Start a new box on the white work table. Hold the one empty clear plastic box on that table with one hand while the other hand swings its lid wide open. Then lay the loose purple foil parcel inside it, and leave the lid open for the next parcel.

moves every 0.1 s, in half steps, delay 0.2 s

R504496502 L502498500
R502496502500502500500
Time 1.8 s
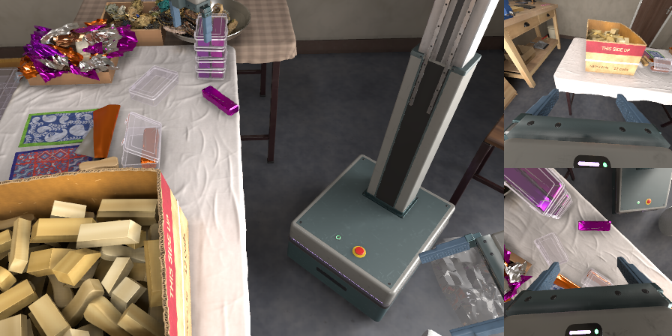C547 R462646512500600500574500433110e483538583 L570645324412547492490498599110e678633396

R494498504496510500500
R480504503492524499500
R462510505486544497500
R441514508480564493500
R427520511473584488500e526564534
R413528514467600486500e537588541
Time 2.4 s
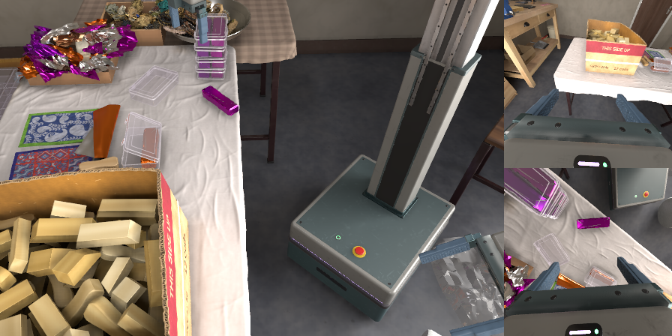C547 R459646512500600496567497425110e484541585 L570645324412547492490498599110e678633396

R404536519461614479500e549614545
R400546527456626473500e550624536
R399556533452632467500
R405568536449636460500
R413580538445636454500
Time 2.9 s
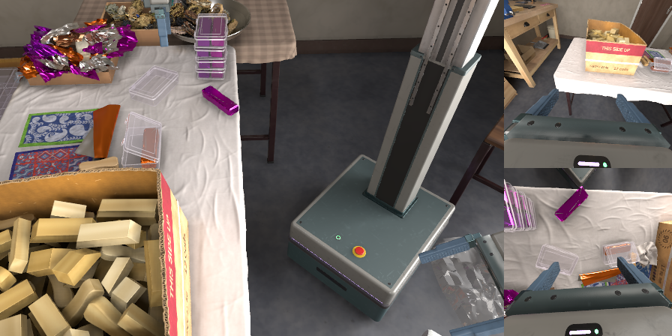C547 R441653515502596472500472404110e491558592 L570645324412547492490498599110e678633396

R425590537443634450500
R439598536445628448500
R456604531448618446500 L504498500
R472606524451604449500
R485602517455592453500
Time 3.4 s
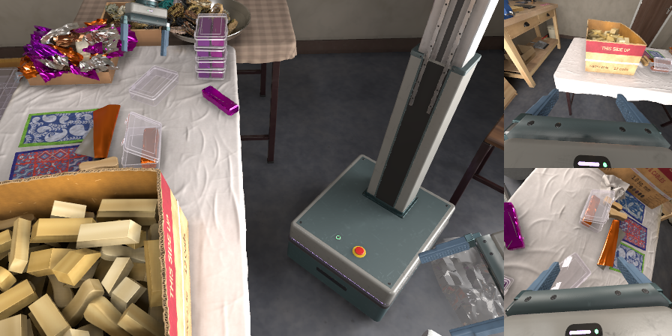C547 R424668522490582443422459454110e502587592 L570645324412547492490498599110e678633396

R495590512461576459500
R502574506468560466500
R506554504478544474500
R506534502487526485500
hold
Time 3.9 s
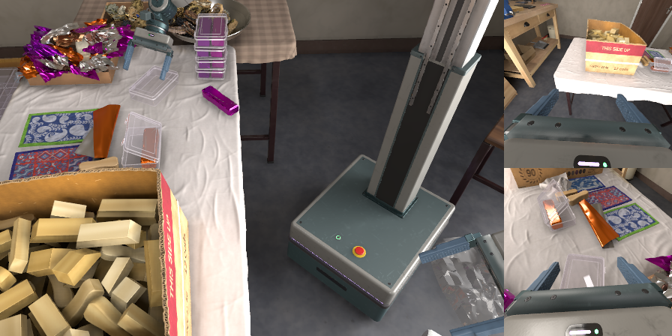C547 R418690526471566431405491531110e510607583 L570645324412547492490498599110e678633396

R502502500498504498500
hold
hold
hold
hold
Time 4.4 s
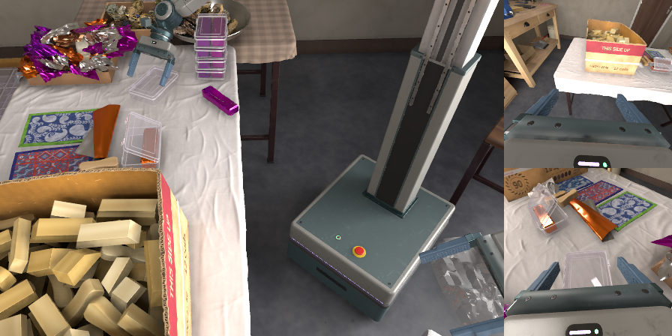C547 R419695527468564431409500542110e512611580 L570645324412547492490498599110e678633396

hold
R504494500
R506494500
hold
R504494500
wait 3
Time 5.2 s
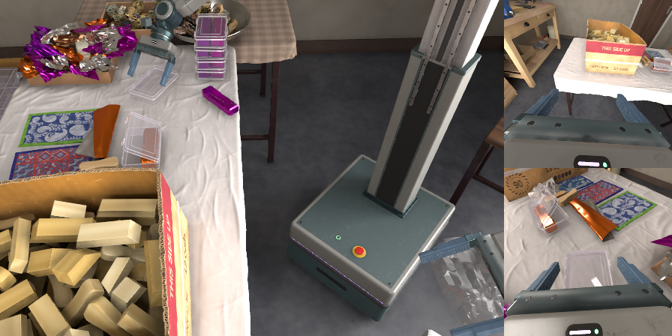C547 R419695527468564431409500542110e512610581 L570645324412547492490498599110e678633396

R502498500
R502502496
R502506494
R503508492
R503508492
R501508492
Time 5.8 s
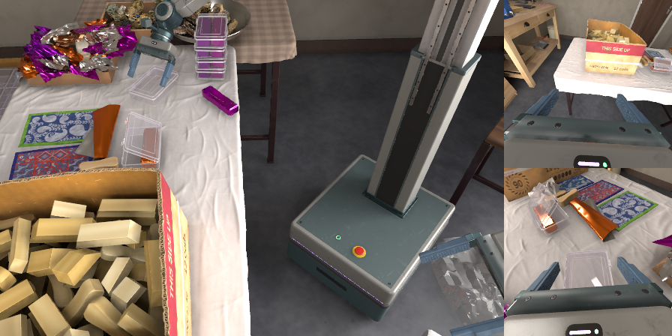C547 R419695526468564430409500542110e512611580 L570645324412547492490498599110e678633396

R500510494
R498510494
R498510494
R500510494
R500510494
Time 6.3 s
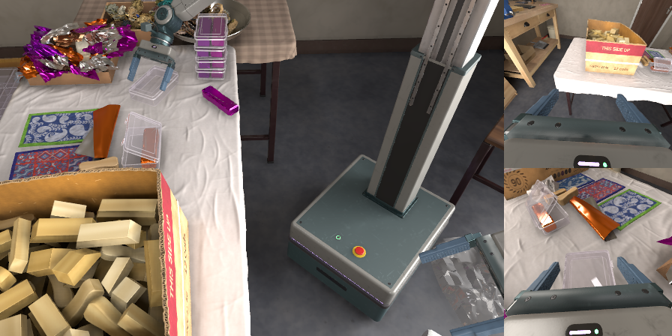C547 R419698525468564430409500542110e512613577 L570645324412547492490498599110e678633396

R498508494
R498508494
R498510494
hold
hold
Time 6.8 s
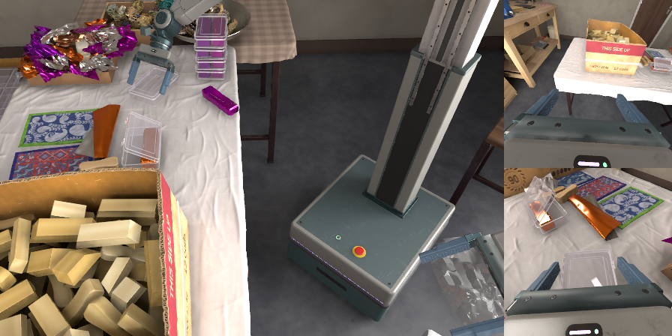C547 R418700523468564431409500542110e511615574 L570645324412547492490498599110e678633396

hold
hold
R502498500
R502500500500500500475
hold
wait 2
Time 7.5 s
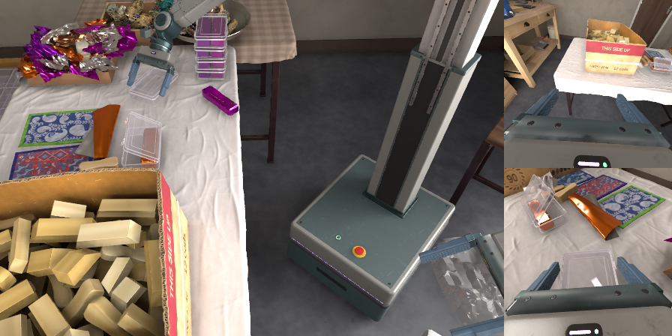C547 R418702523468564431409500542110e511616572 L570645324412547492490498599110e678633396

R502494500
R504472498
R510450495500498500500
R536432476500486496500
R567432457501472490500
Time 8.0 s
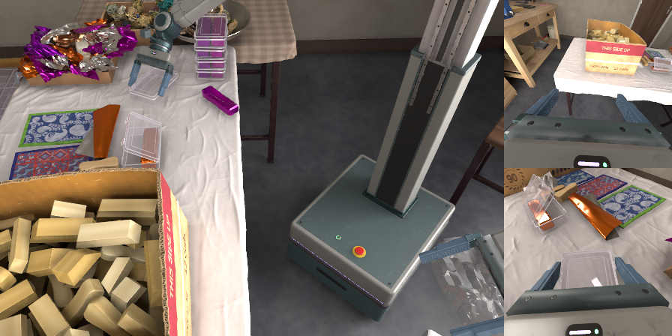C547 R418702523468564431409500542101e511616572 L570645324412547492490498599110e678633396

R598442441503458484500
R621456436505452480500
R635472435505448480500
R639480437505450482500
R639488435503450486500
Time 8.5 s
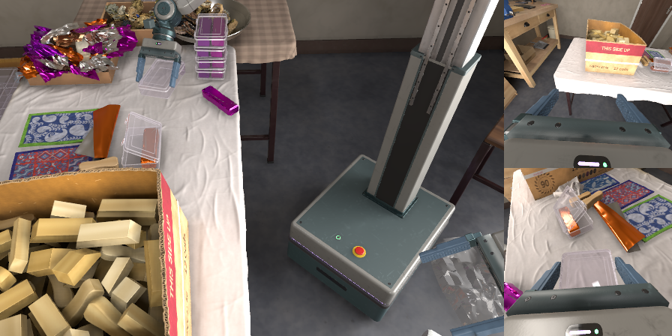C547 R431690514486567427403506524101e513608584 L570645324412547492490498599110e678633396

R637492431501452488500 L502498504
R628492421496456494500 L493508516500506502500
R619492410492458495500 L484520531502512504500
R603490397488462499500 L470534554502520506500
R592490388488464501500 L459544571501526508500
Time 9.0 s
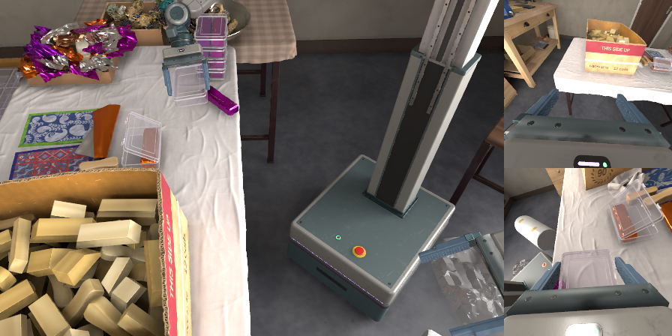C547 R456687502515569429401515494101e517610585 L570645324412547492490498599110e678633396

R580488381486468505500 L452552587501532510500
R575486377486472505500 L449556593503534512500
R571486375486474505500 L449556597503534512500
R569486374488476505500 L451556597503534512500
R571490377488476505500 L451556599501534514500
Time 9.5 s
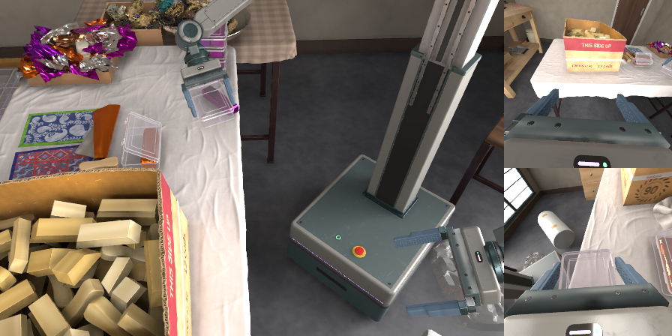C547 R478686478534563430407512465101e524624573 L562655339409541510509497600110e669638403

R573492379487476507500 L453556599501534514500
R578496381488476505500 L455554599501534516500
R580498381490476505500 L457554601501534516500
R584500384490476503500 L459552601501534516500
R586500386490478503500 L459552601503532516500
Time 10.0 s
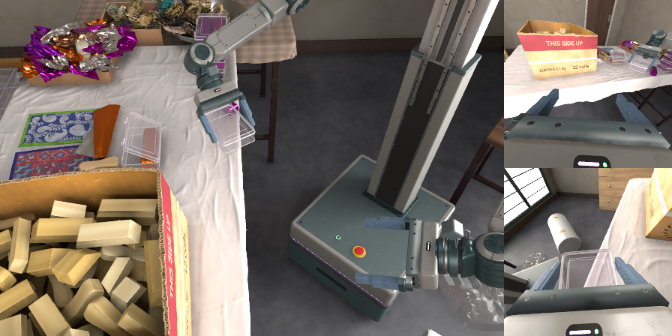C547 R492684452544558432414505449101e532637552 L551667359411532532533497594110e657643412

R586498388492478505500 L461550602503532516500
R584496388492478505500 L463550604503530518500
R582492387492478505500 L465548602501530518500
R578488389492478505500 L467546598501528516500
R569486403494482504500 L472538584501524514500
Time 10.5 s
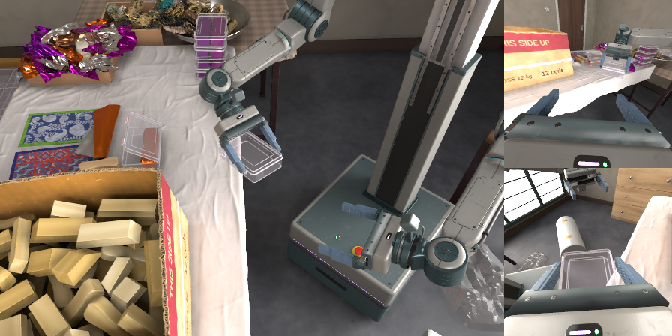C547 R510685428553555436424498436101e543645528 L542679380417521552554501584110e644644418

R556486422496484504500 L479528569501520510500
R535488454 L489516543
R517492479
hold
hold
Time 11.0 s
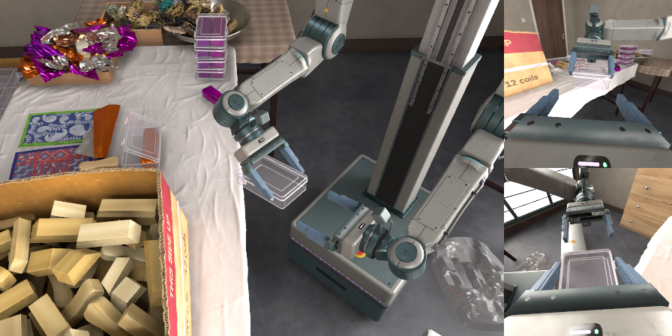C547 R522683410559554440432494427101e551646509 L537686395425513565566506575110e634643421

hold
hold
hold
hold
hold
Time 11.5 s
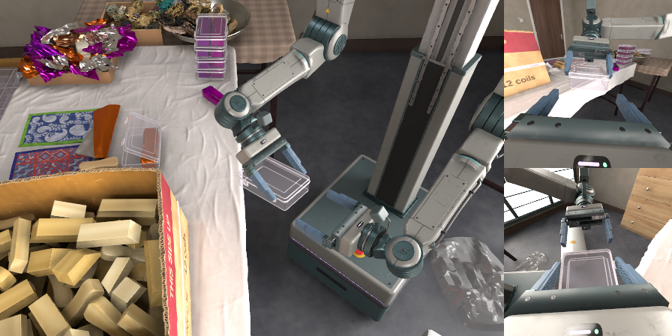C547 R524683408560554441433493426101e551645508 L536687397426513566567507574110e634643422

R500498502 L502494502
hold
hold
hold
hold
L485500517
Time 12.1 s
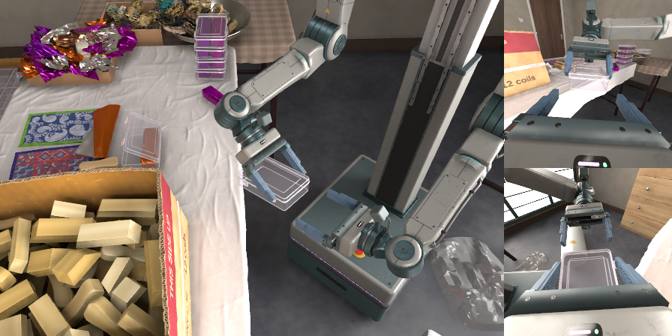C547 R523683408560554441433493426101e551645508 L536686397426513566567507574110e634643422

L470502534
L455504547
L451504549
L455504543
L463504536
L476502522
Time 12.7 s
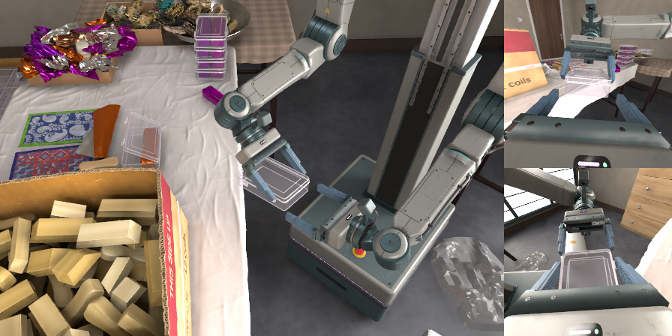C547 R523683408560554441433493426101e551645508 L531687402426513566567507574110e629643425

hold
hold
L502498500500500500471
hold
hold
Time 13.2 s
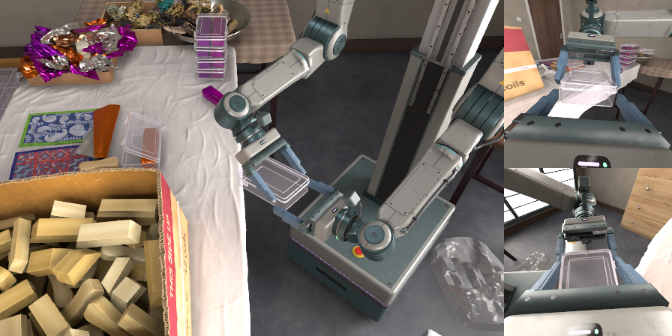C547 R523683408560554441433493426101e551645508 L525688407426513566567507574110e626642427

hold
hold
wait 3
R500494502496500504500
R500492502491502507500
R500490502489502509500
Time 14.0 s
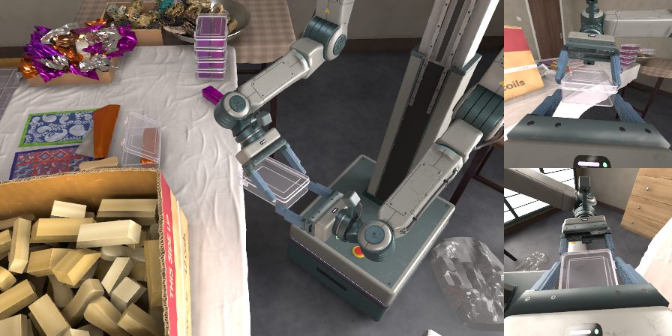C547 R523683408560554441433493426101e551645508 L525688407426513566567507574097e626642427

R500490502487502511500 L502498502
R500488502485502513500
R500490502485502513500
R502492502
hold
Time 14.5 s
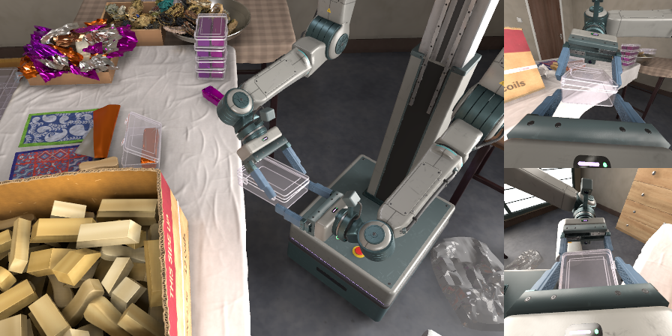C547 R523682408557554437433486427101e553646510 L525688407426513566567507574097e625642427

hold
hold
R502492502491502507500
R502488504483502515500
R504482506474504522500
R503480508468504526500
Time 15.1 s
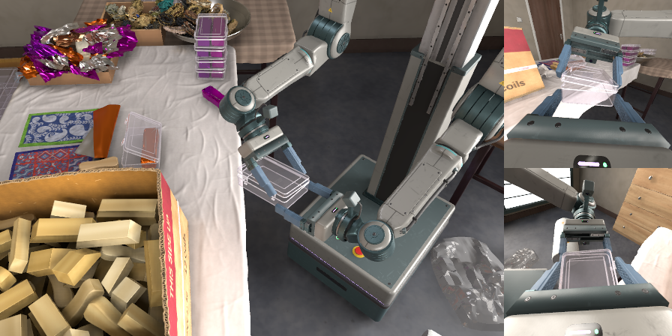C547 R523681409554553434433479429101e554646512 L525688407426513566567507574097e625642427

R505480508468506528500
R504484506472504524510
R504488504
R502492502491502507500
R500496500496500504500
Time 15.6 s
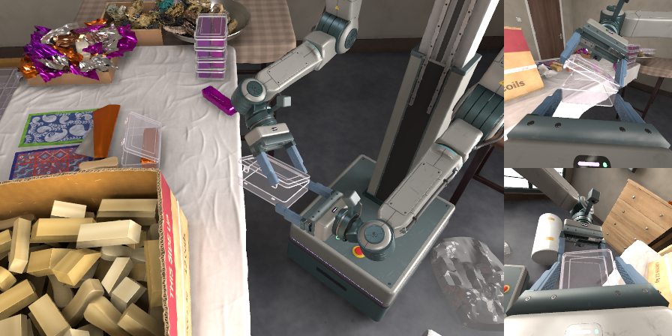C547 R524678410543548424436457437103e561648519 L525688407426513566567507574097e625642427

R502498502500500500500
R502496502506498494500
R504490504513498487500
R502486504521496481500
R502486506528496478500
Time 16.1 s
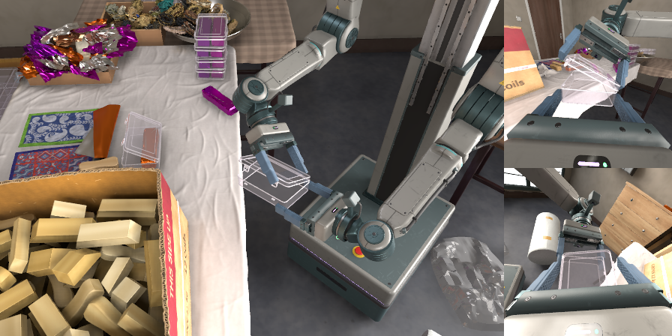C547 R524677410542547423437454438110e562648520 L525688407426513566567506574097e625642427

R500486504534496476500
R500488504536496478500
R500488502536496478500
R500490502537496481500
R502488502537496481500
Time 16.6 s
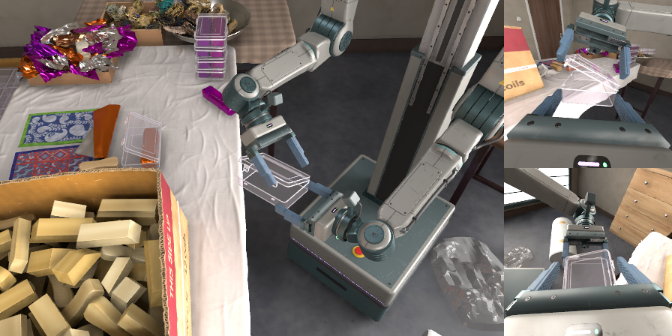C547 R524675411552555434433478429110e556647515 L525688407426513566567506574097e625642427

R502484504536494478500
R507474511534494478500
R513460521530494478500
R529446540517498487500
R546438561502500498500
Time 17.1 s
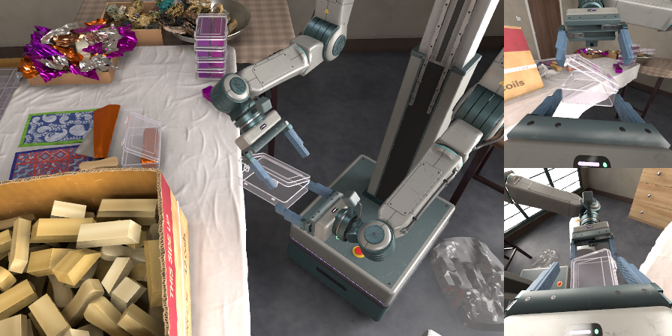C547 R524672412563560451435507425110e550645507 L525688407426513566567506574097e625642427

R563446581491500507500
R572456589485500513500
R578478590483502515500
R578498588483502515500
R577516579483502513500
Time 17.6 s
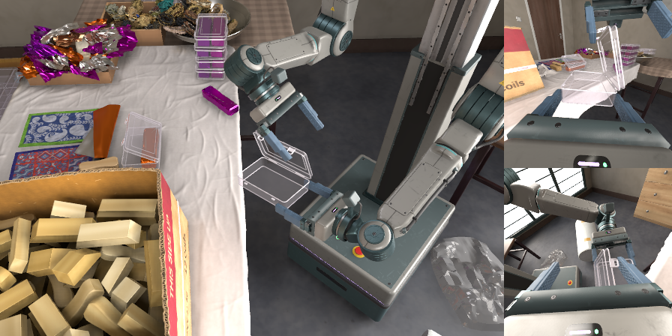C547 R534662425562561451434507425110e557647516 L525688407426513566567507574097e625642427

R571530571485502513500
R562538560485502511500
R553542550487502509500
R543542539491500507500
R534538528494500506500
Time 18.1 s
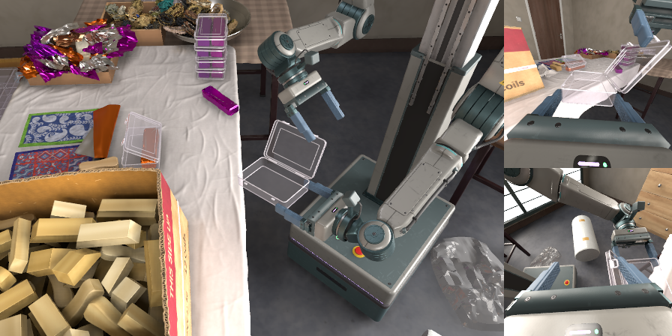C547 R548667440555561443433492426110e575647537 L525688407426513566567507574097e625642427

R523526518496500504500
hold
hold
hold
hold
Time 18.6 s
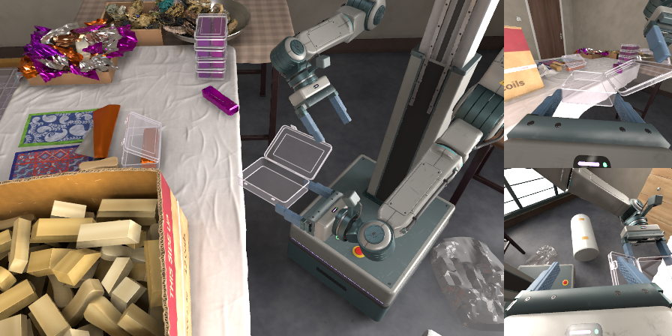C547 R553673445553560440433487427110e584644545 L525688407426513566567507574097e625642427

R484480495502500496500
R465460486504500494460
R434448469507498492460
R409450458509498493460
R387472448508498497460
R376494441506500500460
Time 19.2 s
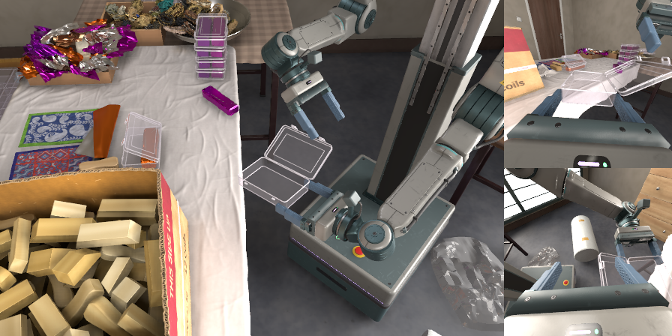C547 R547667442555560442433491426091e577645543 L525688407426513566567507574097e625642427

R376514435506500504460
R383526428504502506460
R396536417504502504460
R408546407502502504473
R422550404
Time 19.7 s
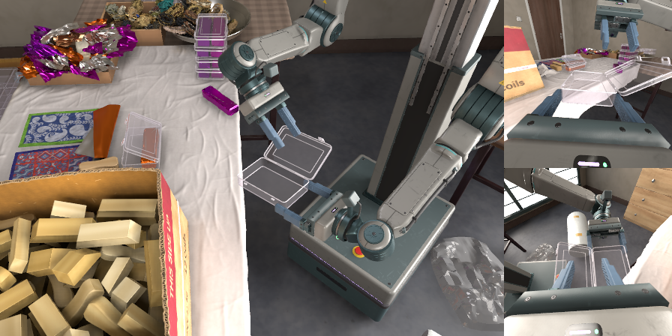C547 R524667430556562445434494426051e552647528 L525688407426513566567507574097e625642427

R436552407500500502500
R461552425
R484552445
R507550462
R516546473
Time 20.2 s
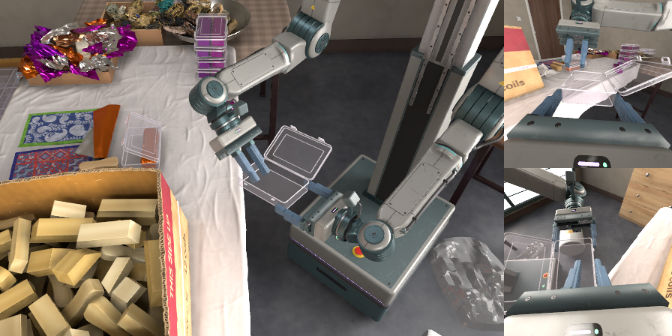C547 R507679410555563446434494426024e540643508 L525688407426513566567506574097e625642427

R515532483
hold
hold
R502498502500500500476
R502498502
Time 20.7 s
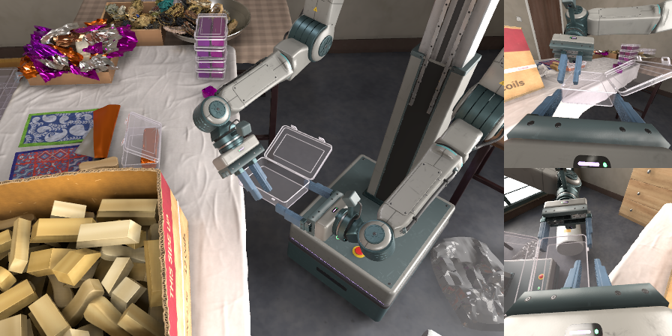C547 R509687405555563445433493426024e541642502 L525688407426513566567507574097e626642427

hold
hold
hold
hold
hold
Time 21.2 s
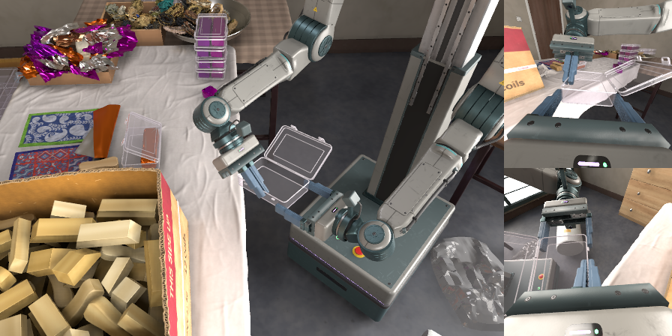C547 R509687405555563445433493426002e541642501 L525688407426513566567506574097e625642427

hold
L502496500500500500513
hold
hold
L502498500
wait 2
L510496495
L523494484
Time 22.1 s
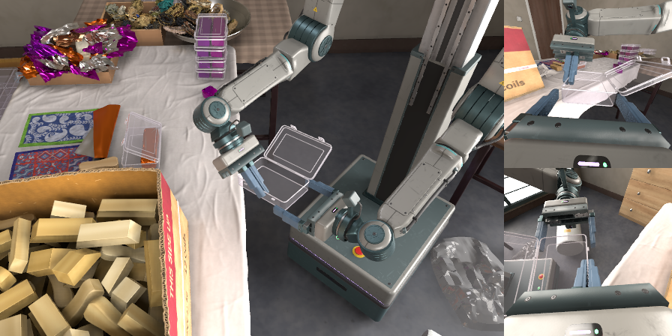C547 R509687405555563445434493426002e541642502 L525688407426513566567506574110e626642427

R493498510 L540490469
R476502526500502500500 L555488454
R458506553504506500500 L564486444
R442510582508514501500 L568486443
R433512604510522501500 L564486446
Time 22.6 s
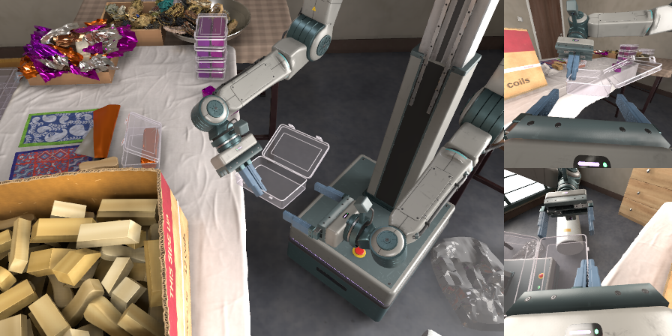C547 R508687407555563445433493426002e540642502 L530687403426513566567506574110e629643425

R430512615512526501500 L557488454
R431510622512528499500 L543490465
R431508622512530499500 L525492480
R429506621512532499500
R429504621514532499500
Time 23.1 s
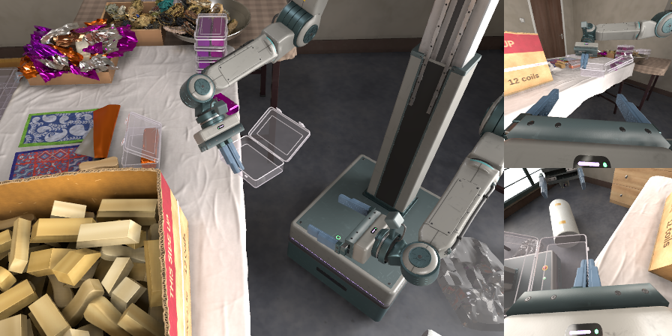C547 R493690429545568442422499437002e534642521 L543685392426513566567506574110e638643419

R429504623514532499500
R431502624516532499500
R433500626518530499500
R435500626520528499500
R439500628520528499500
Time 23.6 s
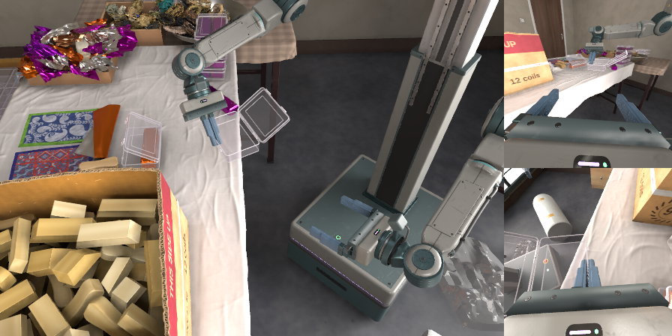C547 R478692454532573440410505457002e527638545 L543685391426513566567506574110e639643419

R441498628520526499500
R443498630518526497500
R443498630518526497500
R443498630516528497500
R439496626512530497500
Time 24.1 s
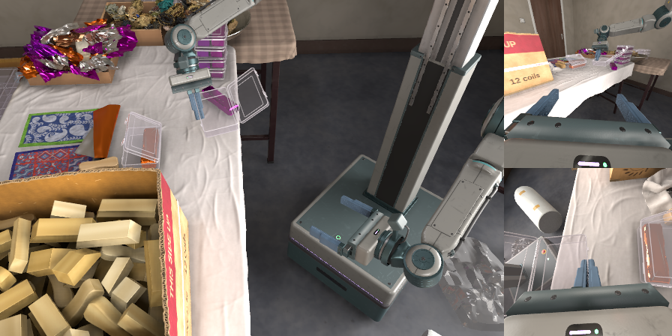C547 R466692478523581445404510474002e521627566 L543685391426513566567506574110e639643419

R431496622506532496500
R420496615502534498500
R408498606498538502500
R399500597494540506500
R391500591489540509500
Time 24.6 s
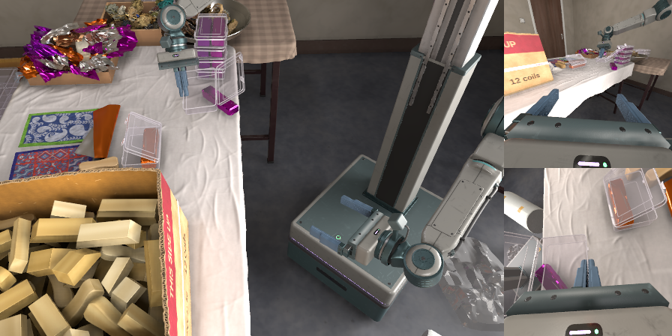C547 R450692506512584447401514499002e514613581 L543685391426513566567506574110e639643418

R386502584487540513500
R382504582487540517500
R380510580487542519500
R386516576487542521500
R401528567489538519500
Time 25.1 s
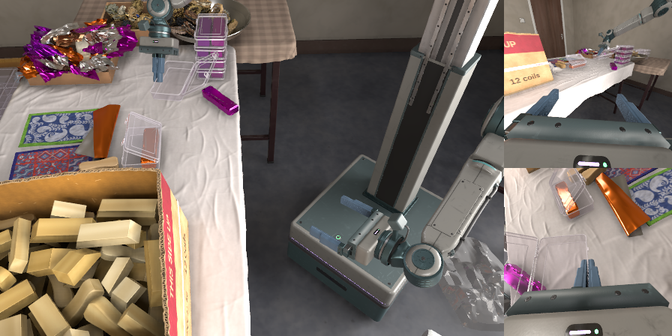C547 R427693524490579440404508526002e509607582 L543685391426513566567506574110e639643418

R428540549493528516500
R460552527495516510500
R485552509
R500544500
R504528496
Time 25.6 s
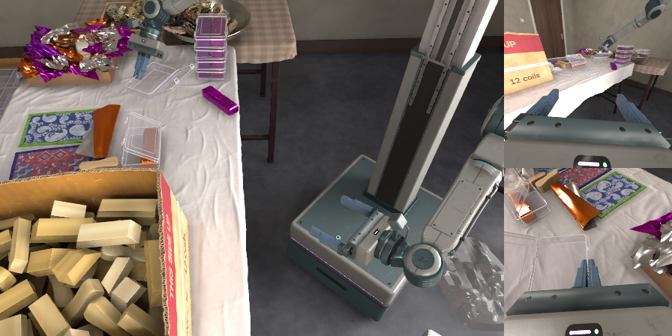C547 R410700536469573439411501545002e504612571 L543685391426513566567506574110e639643418

hold
hold
R506502498
hold
hold
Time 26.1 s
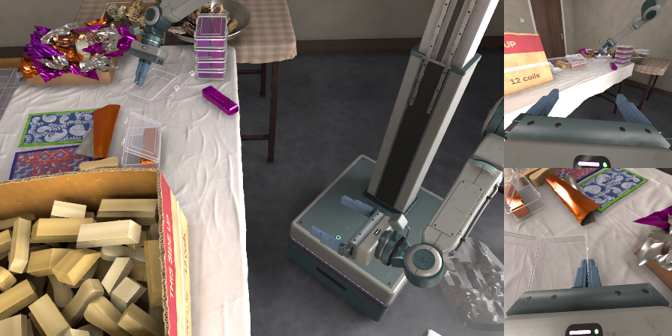C547 R409705536468573439411500546002e501614563 L544685391426513566567506574110e639643418

R502498500500500500500
hold
hold
hold
R502496500
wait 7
R502496500500500500522
hold
hold
hold
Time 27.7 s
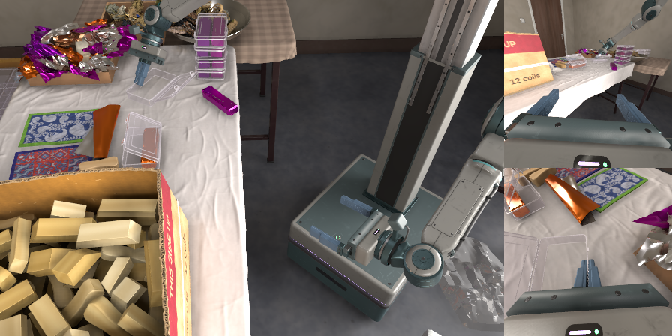C547 R409705536468573439411500546002e501614563 L543685391426513566567506574110e639643418

hold
hold
R504492500
R508476503
R512454505502498500530
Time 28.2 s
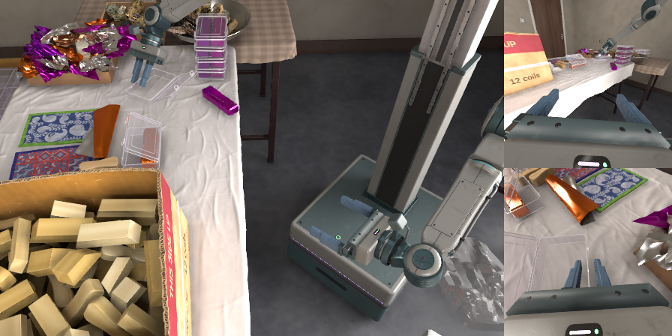C547 R409706536468573439411500546024e501614562 L543685391426513566567506574110e639643418

R528434498502488498500
R543420485506472496500
R566424469510454495500
R579432457514442495500
R587440454518436497500
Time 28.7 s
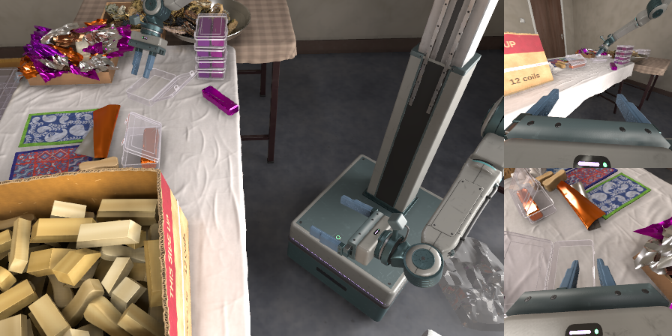C547 R413695535474574438408500538045e506610575 L544685391426513566567506574110e639643418

R590440452524432500500
R594444452528434502500
R598450449532434506500
R600462445535438510500
R598472441539440517500
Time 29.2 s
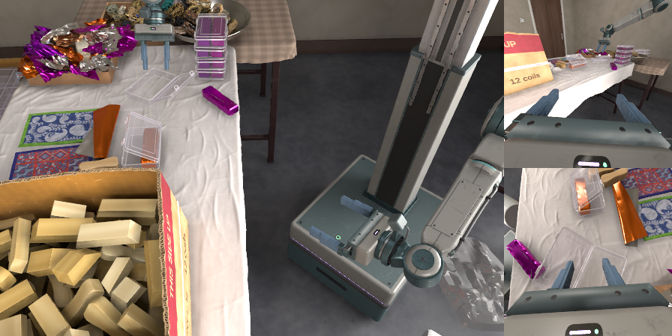C547 R429685527500583444400499499054e506599586 L543685391426513566567506574110e639643418

R594486438541446523500
R588498440542450529500
R584510448546458535500
R579518459549466540500
R578530479553474542500
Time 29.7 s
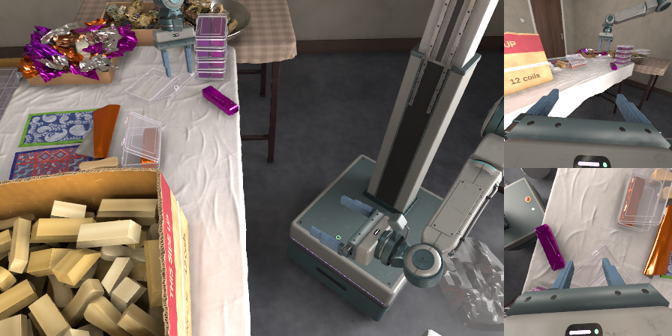C547 R451681513505596474411493454054e508598589 L543685391426513566567506574110e639643418

R576540499555480540500
R577548517560486538500
R576548527562490536500
R574542529562494536500
R568534527560496532500
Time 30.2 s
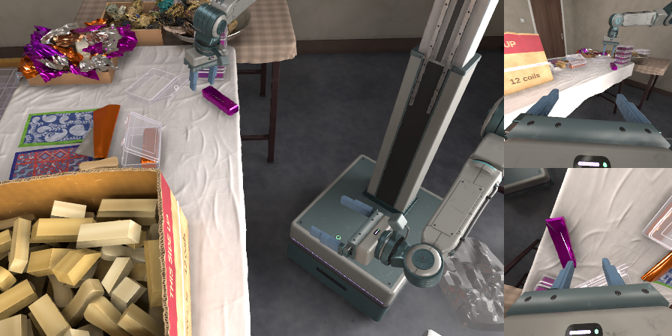C547 R465687511482598507423490437054e527621580 L543685391426513566567506574110e639643419

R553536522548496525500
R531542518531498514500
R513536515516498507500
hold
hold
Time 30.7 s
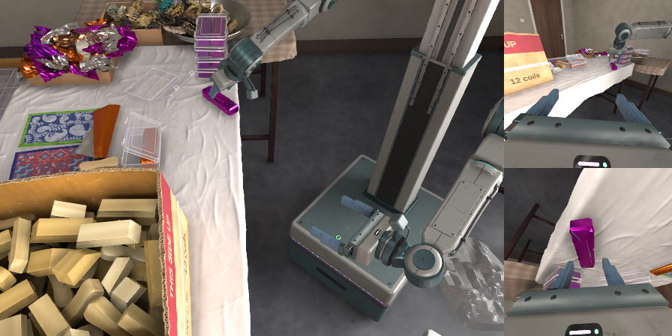C547 R477697516462583541426499433054e554639564 L544685391426513566567506574110e639643418

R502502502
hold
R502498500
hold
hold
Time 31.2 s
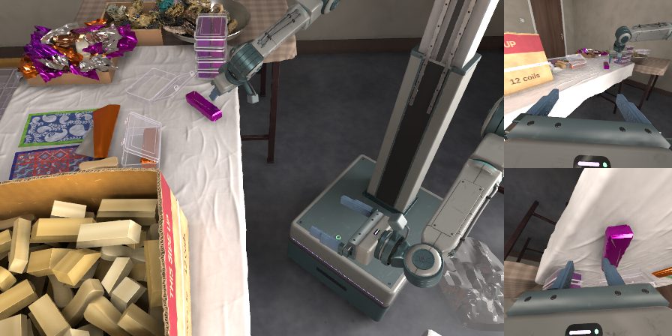C547 R477699517461582542426500432054e556640562 L543685391426513566567506574110e639643418

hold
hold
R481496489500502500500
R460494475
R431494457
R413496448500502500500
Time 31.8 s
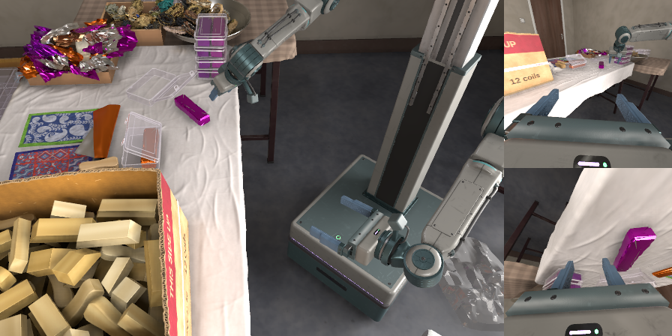C547 R477699516461582542426500432054e555640562 L544685391426513566567506574110e639643418

R413498448500504500500
R427500457
R456498473
R481498487
R496496496
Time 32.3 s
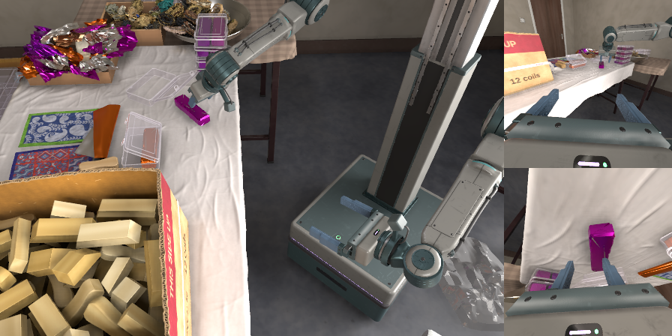C547 R461699507463582543425501434054e543642549 L543685391426513566567506574110e639643418

hold
hold
hold
hold
hold
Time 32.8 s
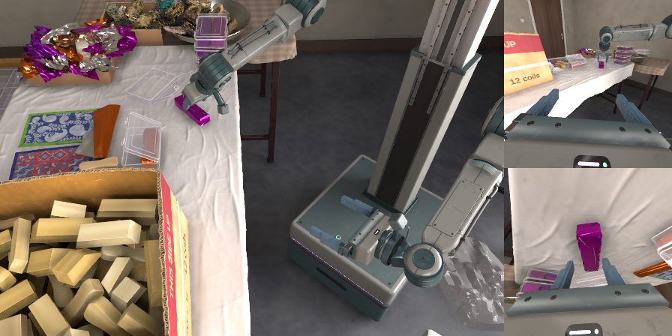C547 R458699505463582543425500434054e541642546 L544685391426513566567506574110e639643419

R500498500
R496502500
R492506499500498500500
R492508499
R494508500 L502498500
R496508500
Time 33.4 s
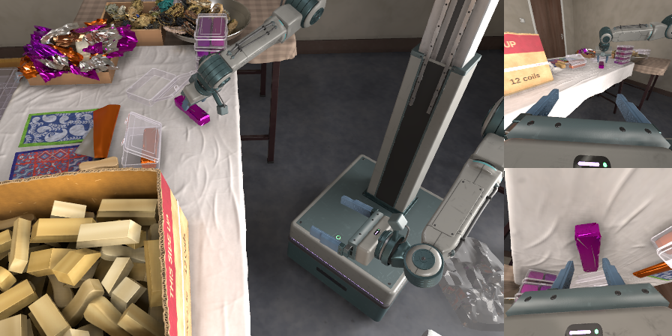C547 R457700505462582543425500434054e540642546 L544685391426513566567506574110e639643419

R498510502
R498512504
R498512504
R498512504
R500512504
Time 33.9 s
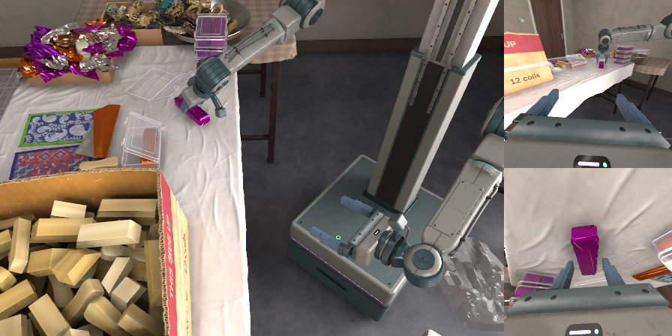C547 R456702505462582543425500434054e540642545 L544685391426513566567506574110e639643419

R500512504
R500512504
R500508504
hold
R500500502
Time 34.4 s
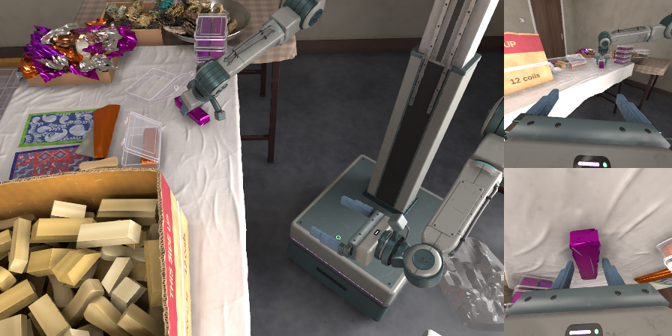C547 R455706506462582543425500434054e540642544 L544685391426513566567506574110e639643419

hold
hold
R502498500
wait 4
R504496498
hold
hold
R502498500
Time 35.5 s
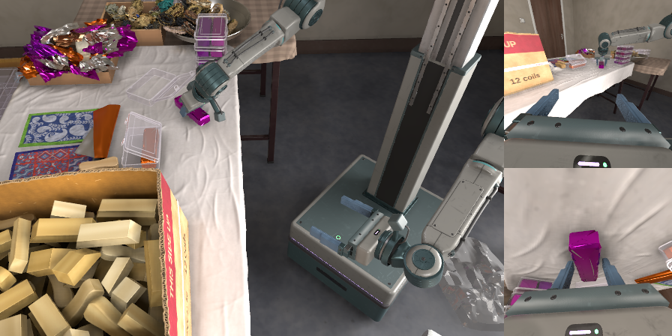C547 R455707506462582543425500434054e540642544 L544685391426513566567506574110e639643419

hold
R500498502500500502497
hold
hold
R502496500500500500500
hold
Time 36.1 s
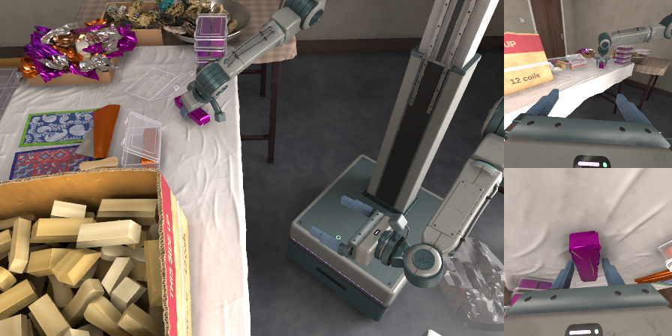C547 R455707506462582543425500434054e540642544 L544685391426513566567506574110e639643419

R502498500500500500497
R502498500
R502498500500500500497
hold
R502496500500500500497
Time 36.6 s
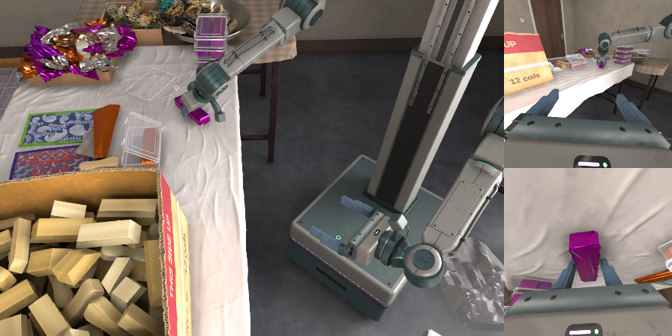C547 R455707506462582543425500434048e540642544 L544685391426513566567506574110e639643419

hold
R502496500500500500497
hold
R502498500500500500497
hold
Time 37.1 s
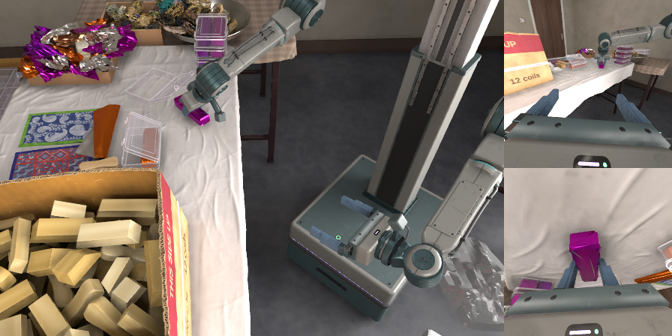C547 R455706506462582543425500434040e540642544 L544685391426513566567506574110e639643419

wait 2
R511492493
R519486479
R535478464
R545470451
R552458445500496500500
R552446445500492500500
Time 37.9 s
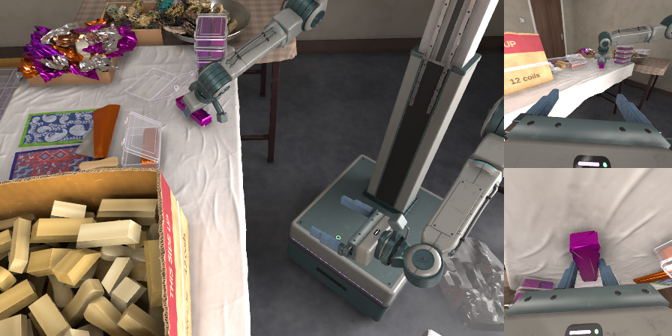C547 R458705503462582543425500434040e542643543 L543685391426513566567506574110e639643419

R539428455500486500500
R526414468500478500500
R503402484500468500500
R486402499500458500500
R461408515500448500500
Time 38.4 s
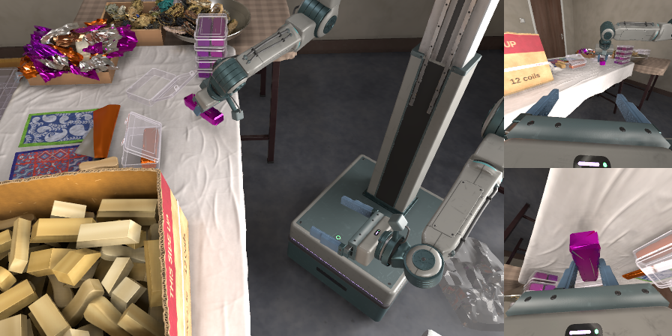C547 R467694493459582540430500429040e549645539 L544685391426513566567506574110e639643419

R444416528500442500500
R425430537500436500500
R415444544500432500500
R404458552500432500500
R400470555500432500500
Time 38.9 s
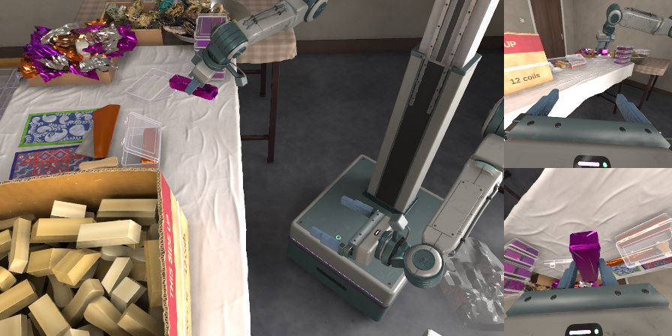C547 R460677495449582525456500410040e541639555 L544685391426513566567506574110e639643419

R400484559500432500500
R402496561500430500500
R408508562498430500500
R415516562498432500500
R428524561498436500500
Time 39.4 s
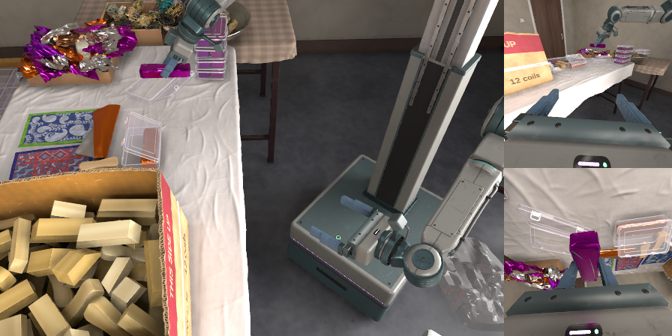C547 R438671506444582496509501400040e519614583 L543685391426513566567506574110e639643418

R440530558500440502500
R452534551500444502500
R465536546500448502500
R475536540500452502500
R483538537500456502500
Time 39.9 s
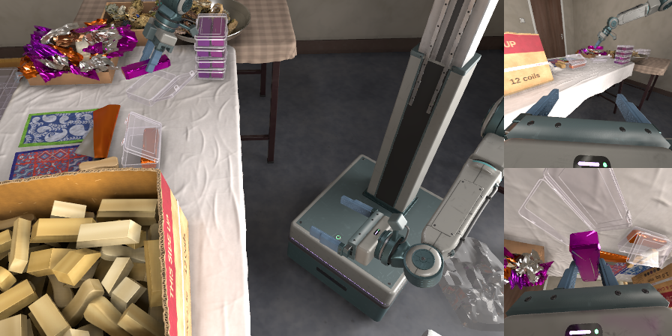C547 R423677518452583471552500415040e510597592 L543685391426513566567506574110e639643418

R490542535500456500500
R496544534500456500500
R502546532500454500500
R506546526498456502500
R507532519498468502500
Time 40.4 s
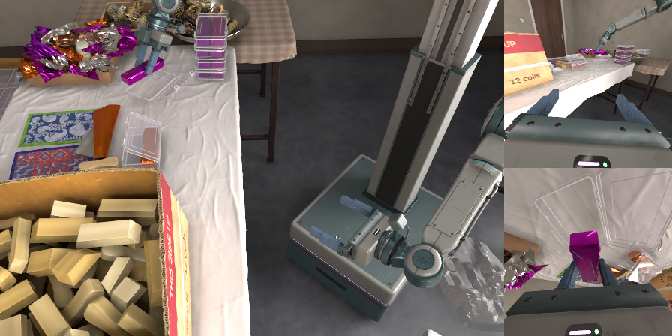C547 R418685526463583458575500434040e510600589 L543685391426513566567506574110e639643418

R507518509500482502500
hold
hold
hold
hold
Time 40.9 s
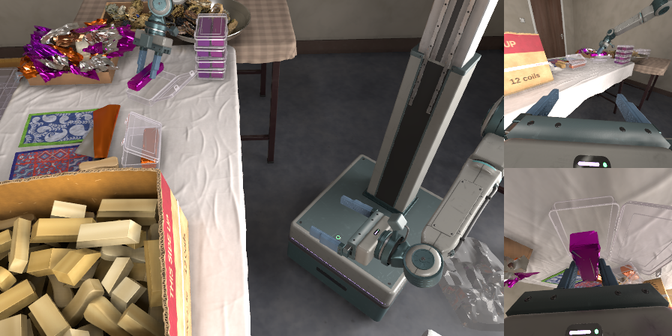C547 R419693530473582450588500453040e509605584 L543685391426513566567506574110e639643418

R504502504492500503500
R504508506485498507500
R505514508479498511500
R505516510479500511500
R507518511483500509500
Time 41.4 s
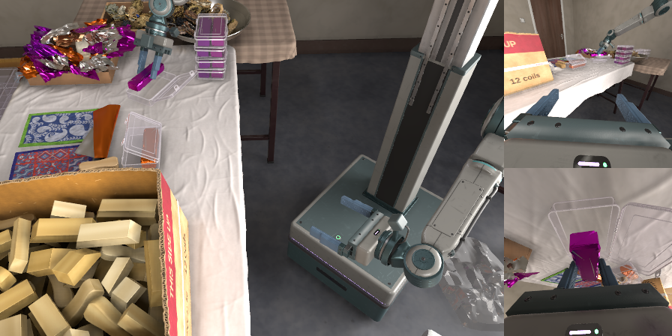C547 R419694530473581448588500453040e510605584 L544685391426513566567506574110e639643418

R509518513489500507500
R511516513
R511510515500500500500
R507510511506500496500
R504514504515500493500
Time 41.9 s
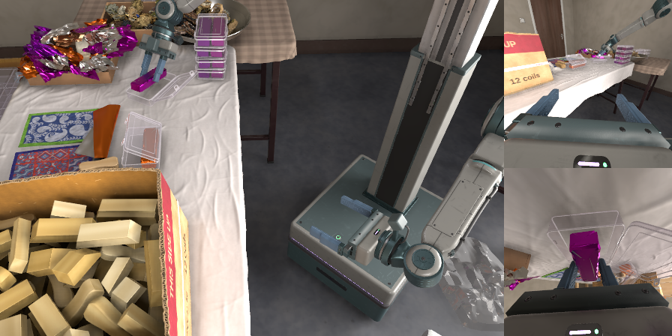C547 R420698533468572439589500454040e512609583 L544685391426513566567506574110e639643418

R502518498519500489500
R500522496519500489500
R500524498515500491500
R502522498510500495500
R502514498
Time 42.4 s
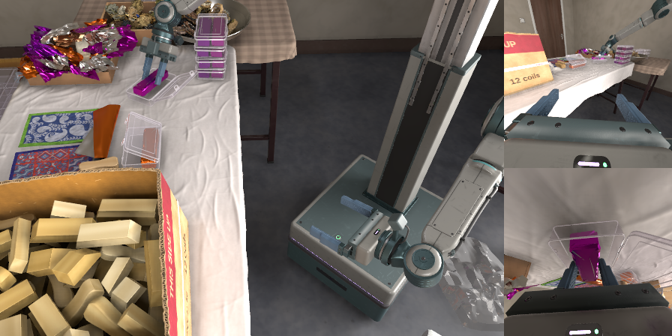C547 R421702534472578444589500454040e511611580 L544685391426513566567506574110e639643418

R502506500
hold
hold
hold
R504496500500500500517
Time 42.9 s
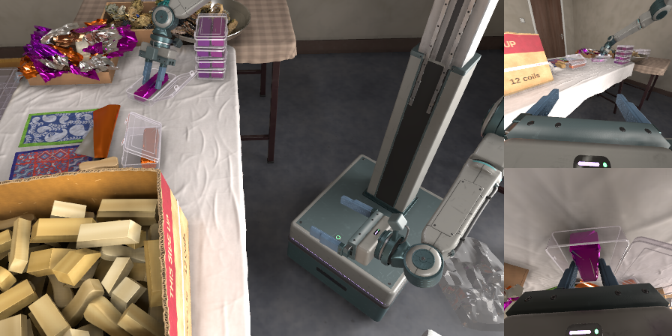C547 R420706534474582449589500454040e511613577 L544685391426513566567506574110e639643418

hold
hold
R502496500
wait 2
R502486500
R504468504
R506444506
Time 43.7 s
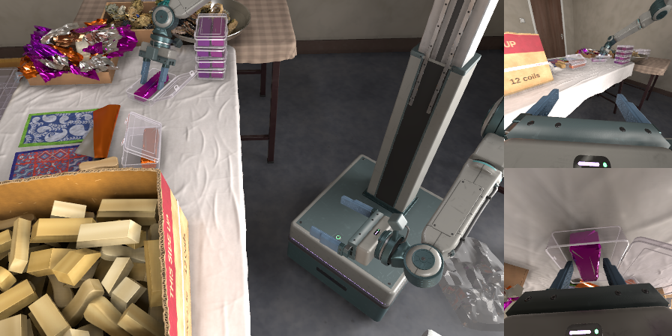C547 R420706534474582449589499454057e511613577 L544685391426513566567506574110e639643418

R510426507
R514410501
R519398491
R521392481
R524388474
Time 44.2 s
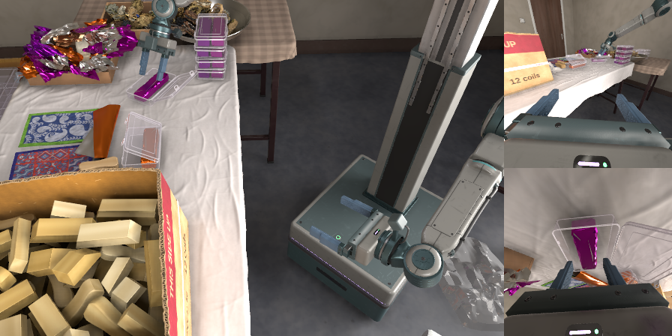C547 R421696534474582449589500454057e511604586 L543685391426513566567506574110e639643418

R524398472
R522412475
R517438481
R511464491
R506482496
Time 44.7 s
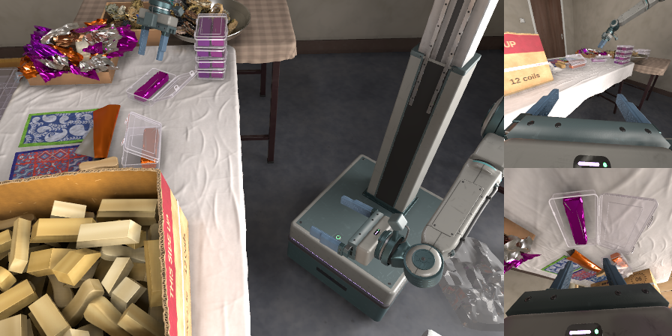C547 R425675530474582449589500454057e504579598 L544685391426513566567506574110e639643418

hold
hold
hold
hold
hold
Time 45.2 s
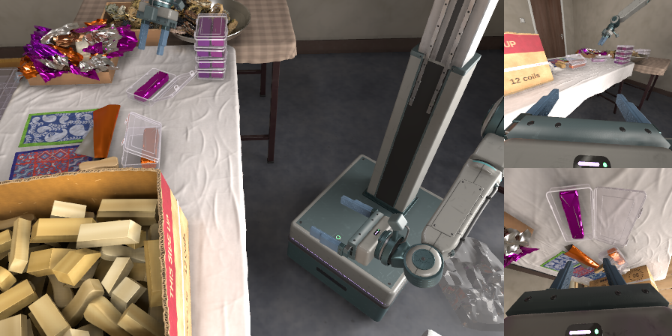C547 R426671529474582449589499454057e501571598 L543685391426513566567506574110e639643418

hold
hold
hold
R504494502
hold
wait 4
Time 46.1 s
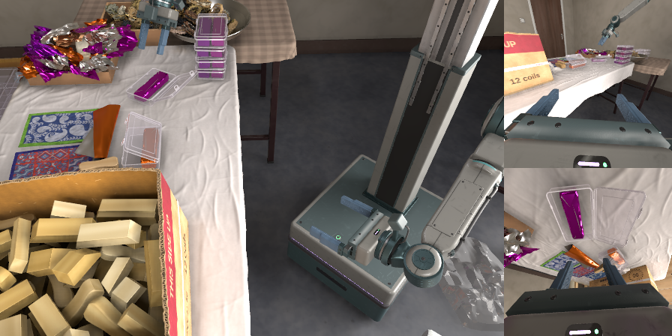C547 R426670529474582449589499454057e501570598 L544685391426513566567506574110e639643418

hold
hold
hold
hold
hold
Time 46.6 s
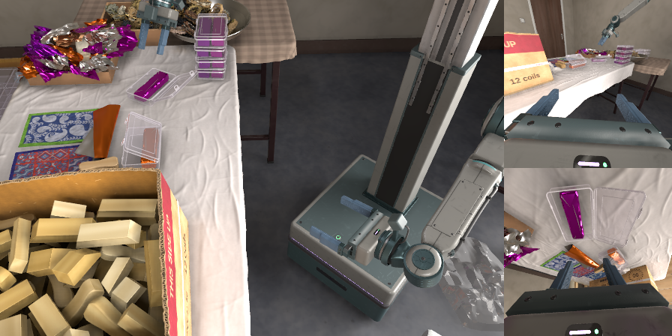C547 R426670529474582449589499454057e501570598 L543685391426513566567506574110e639643418

hold
hold
hold
hold
hold
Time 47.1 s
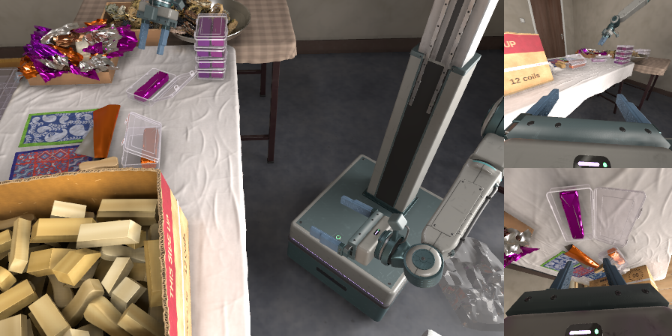C547 R426670529474582449589499454057e501570598 L543685391426513566567506574110e639643418

done
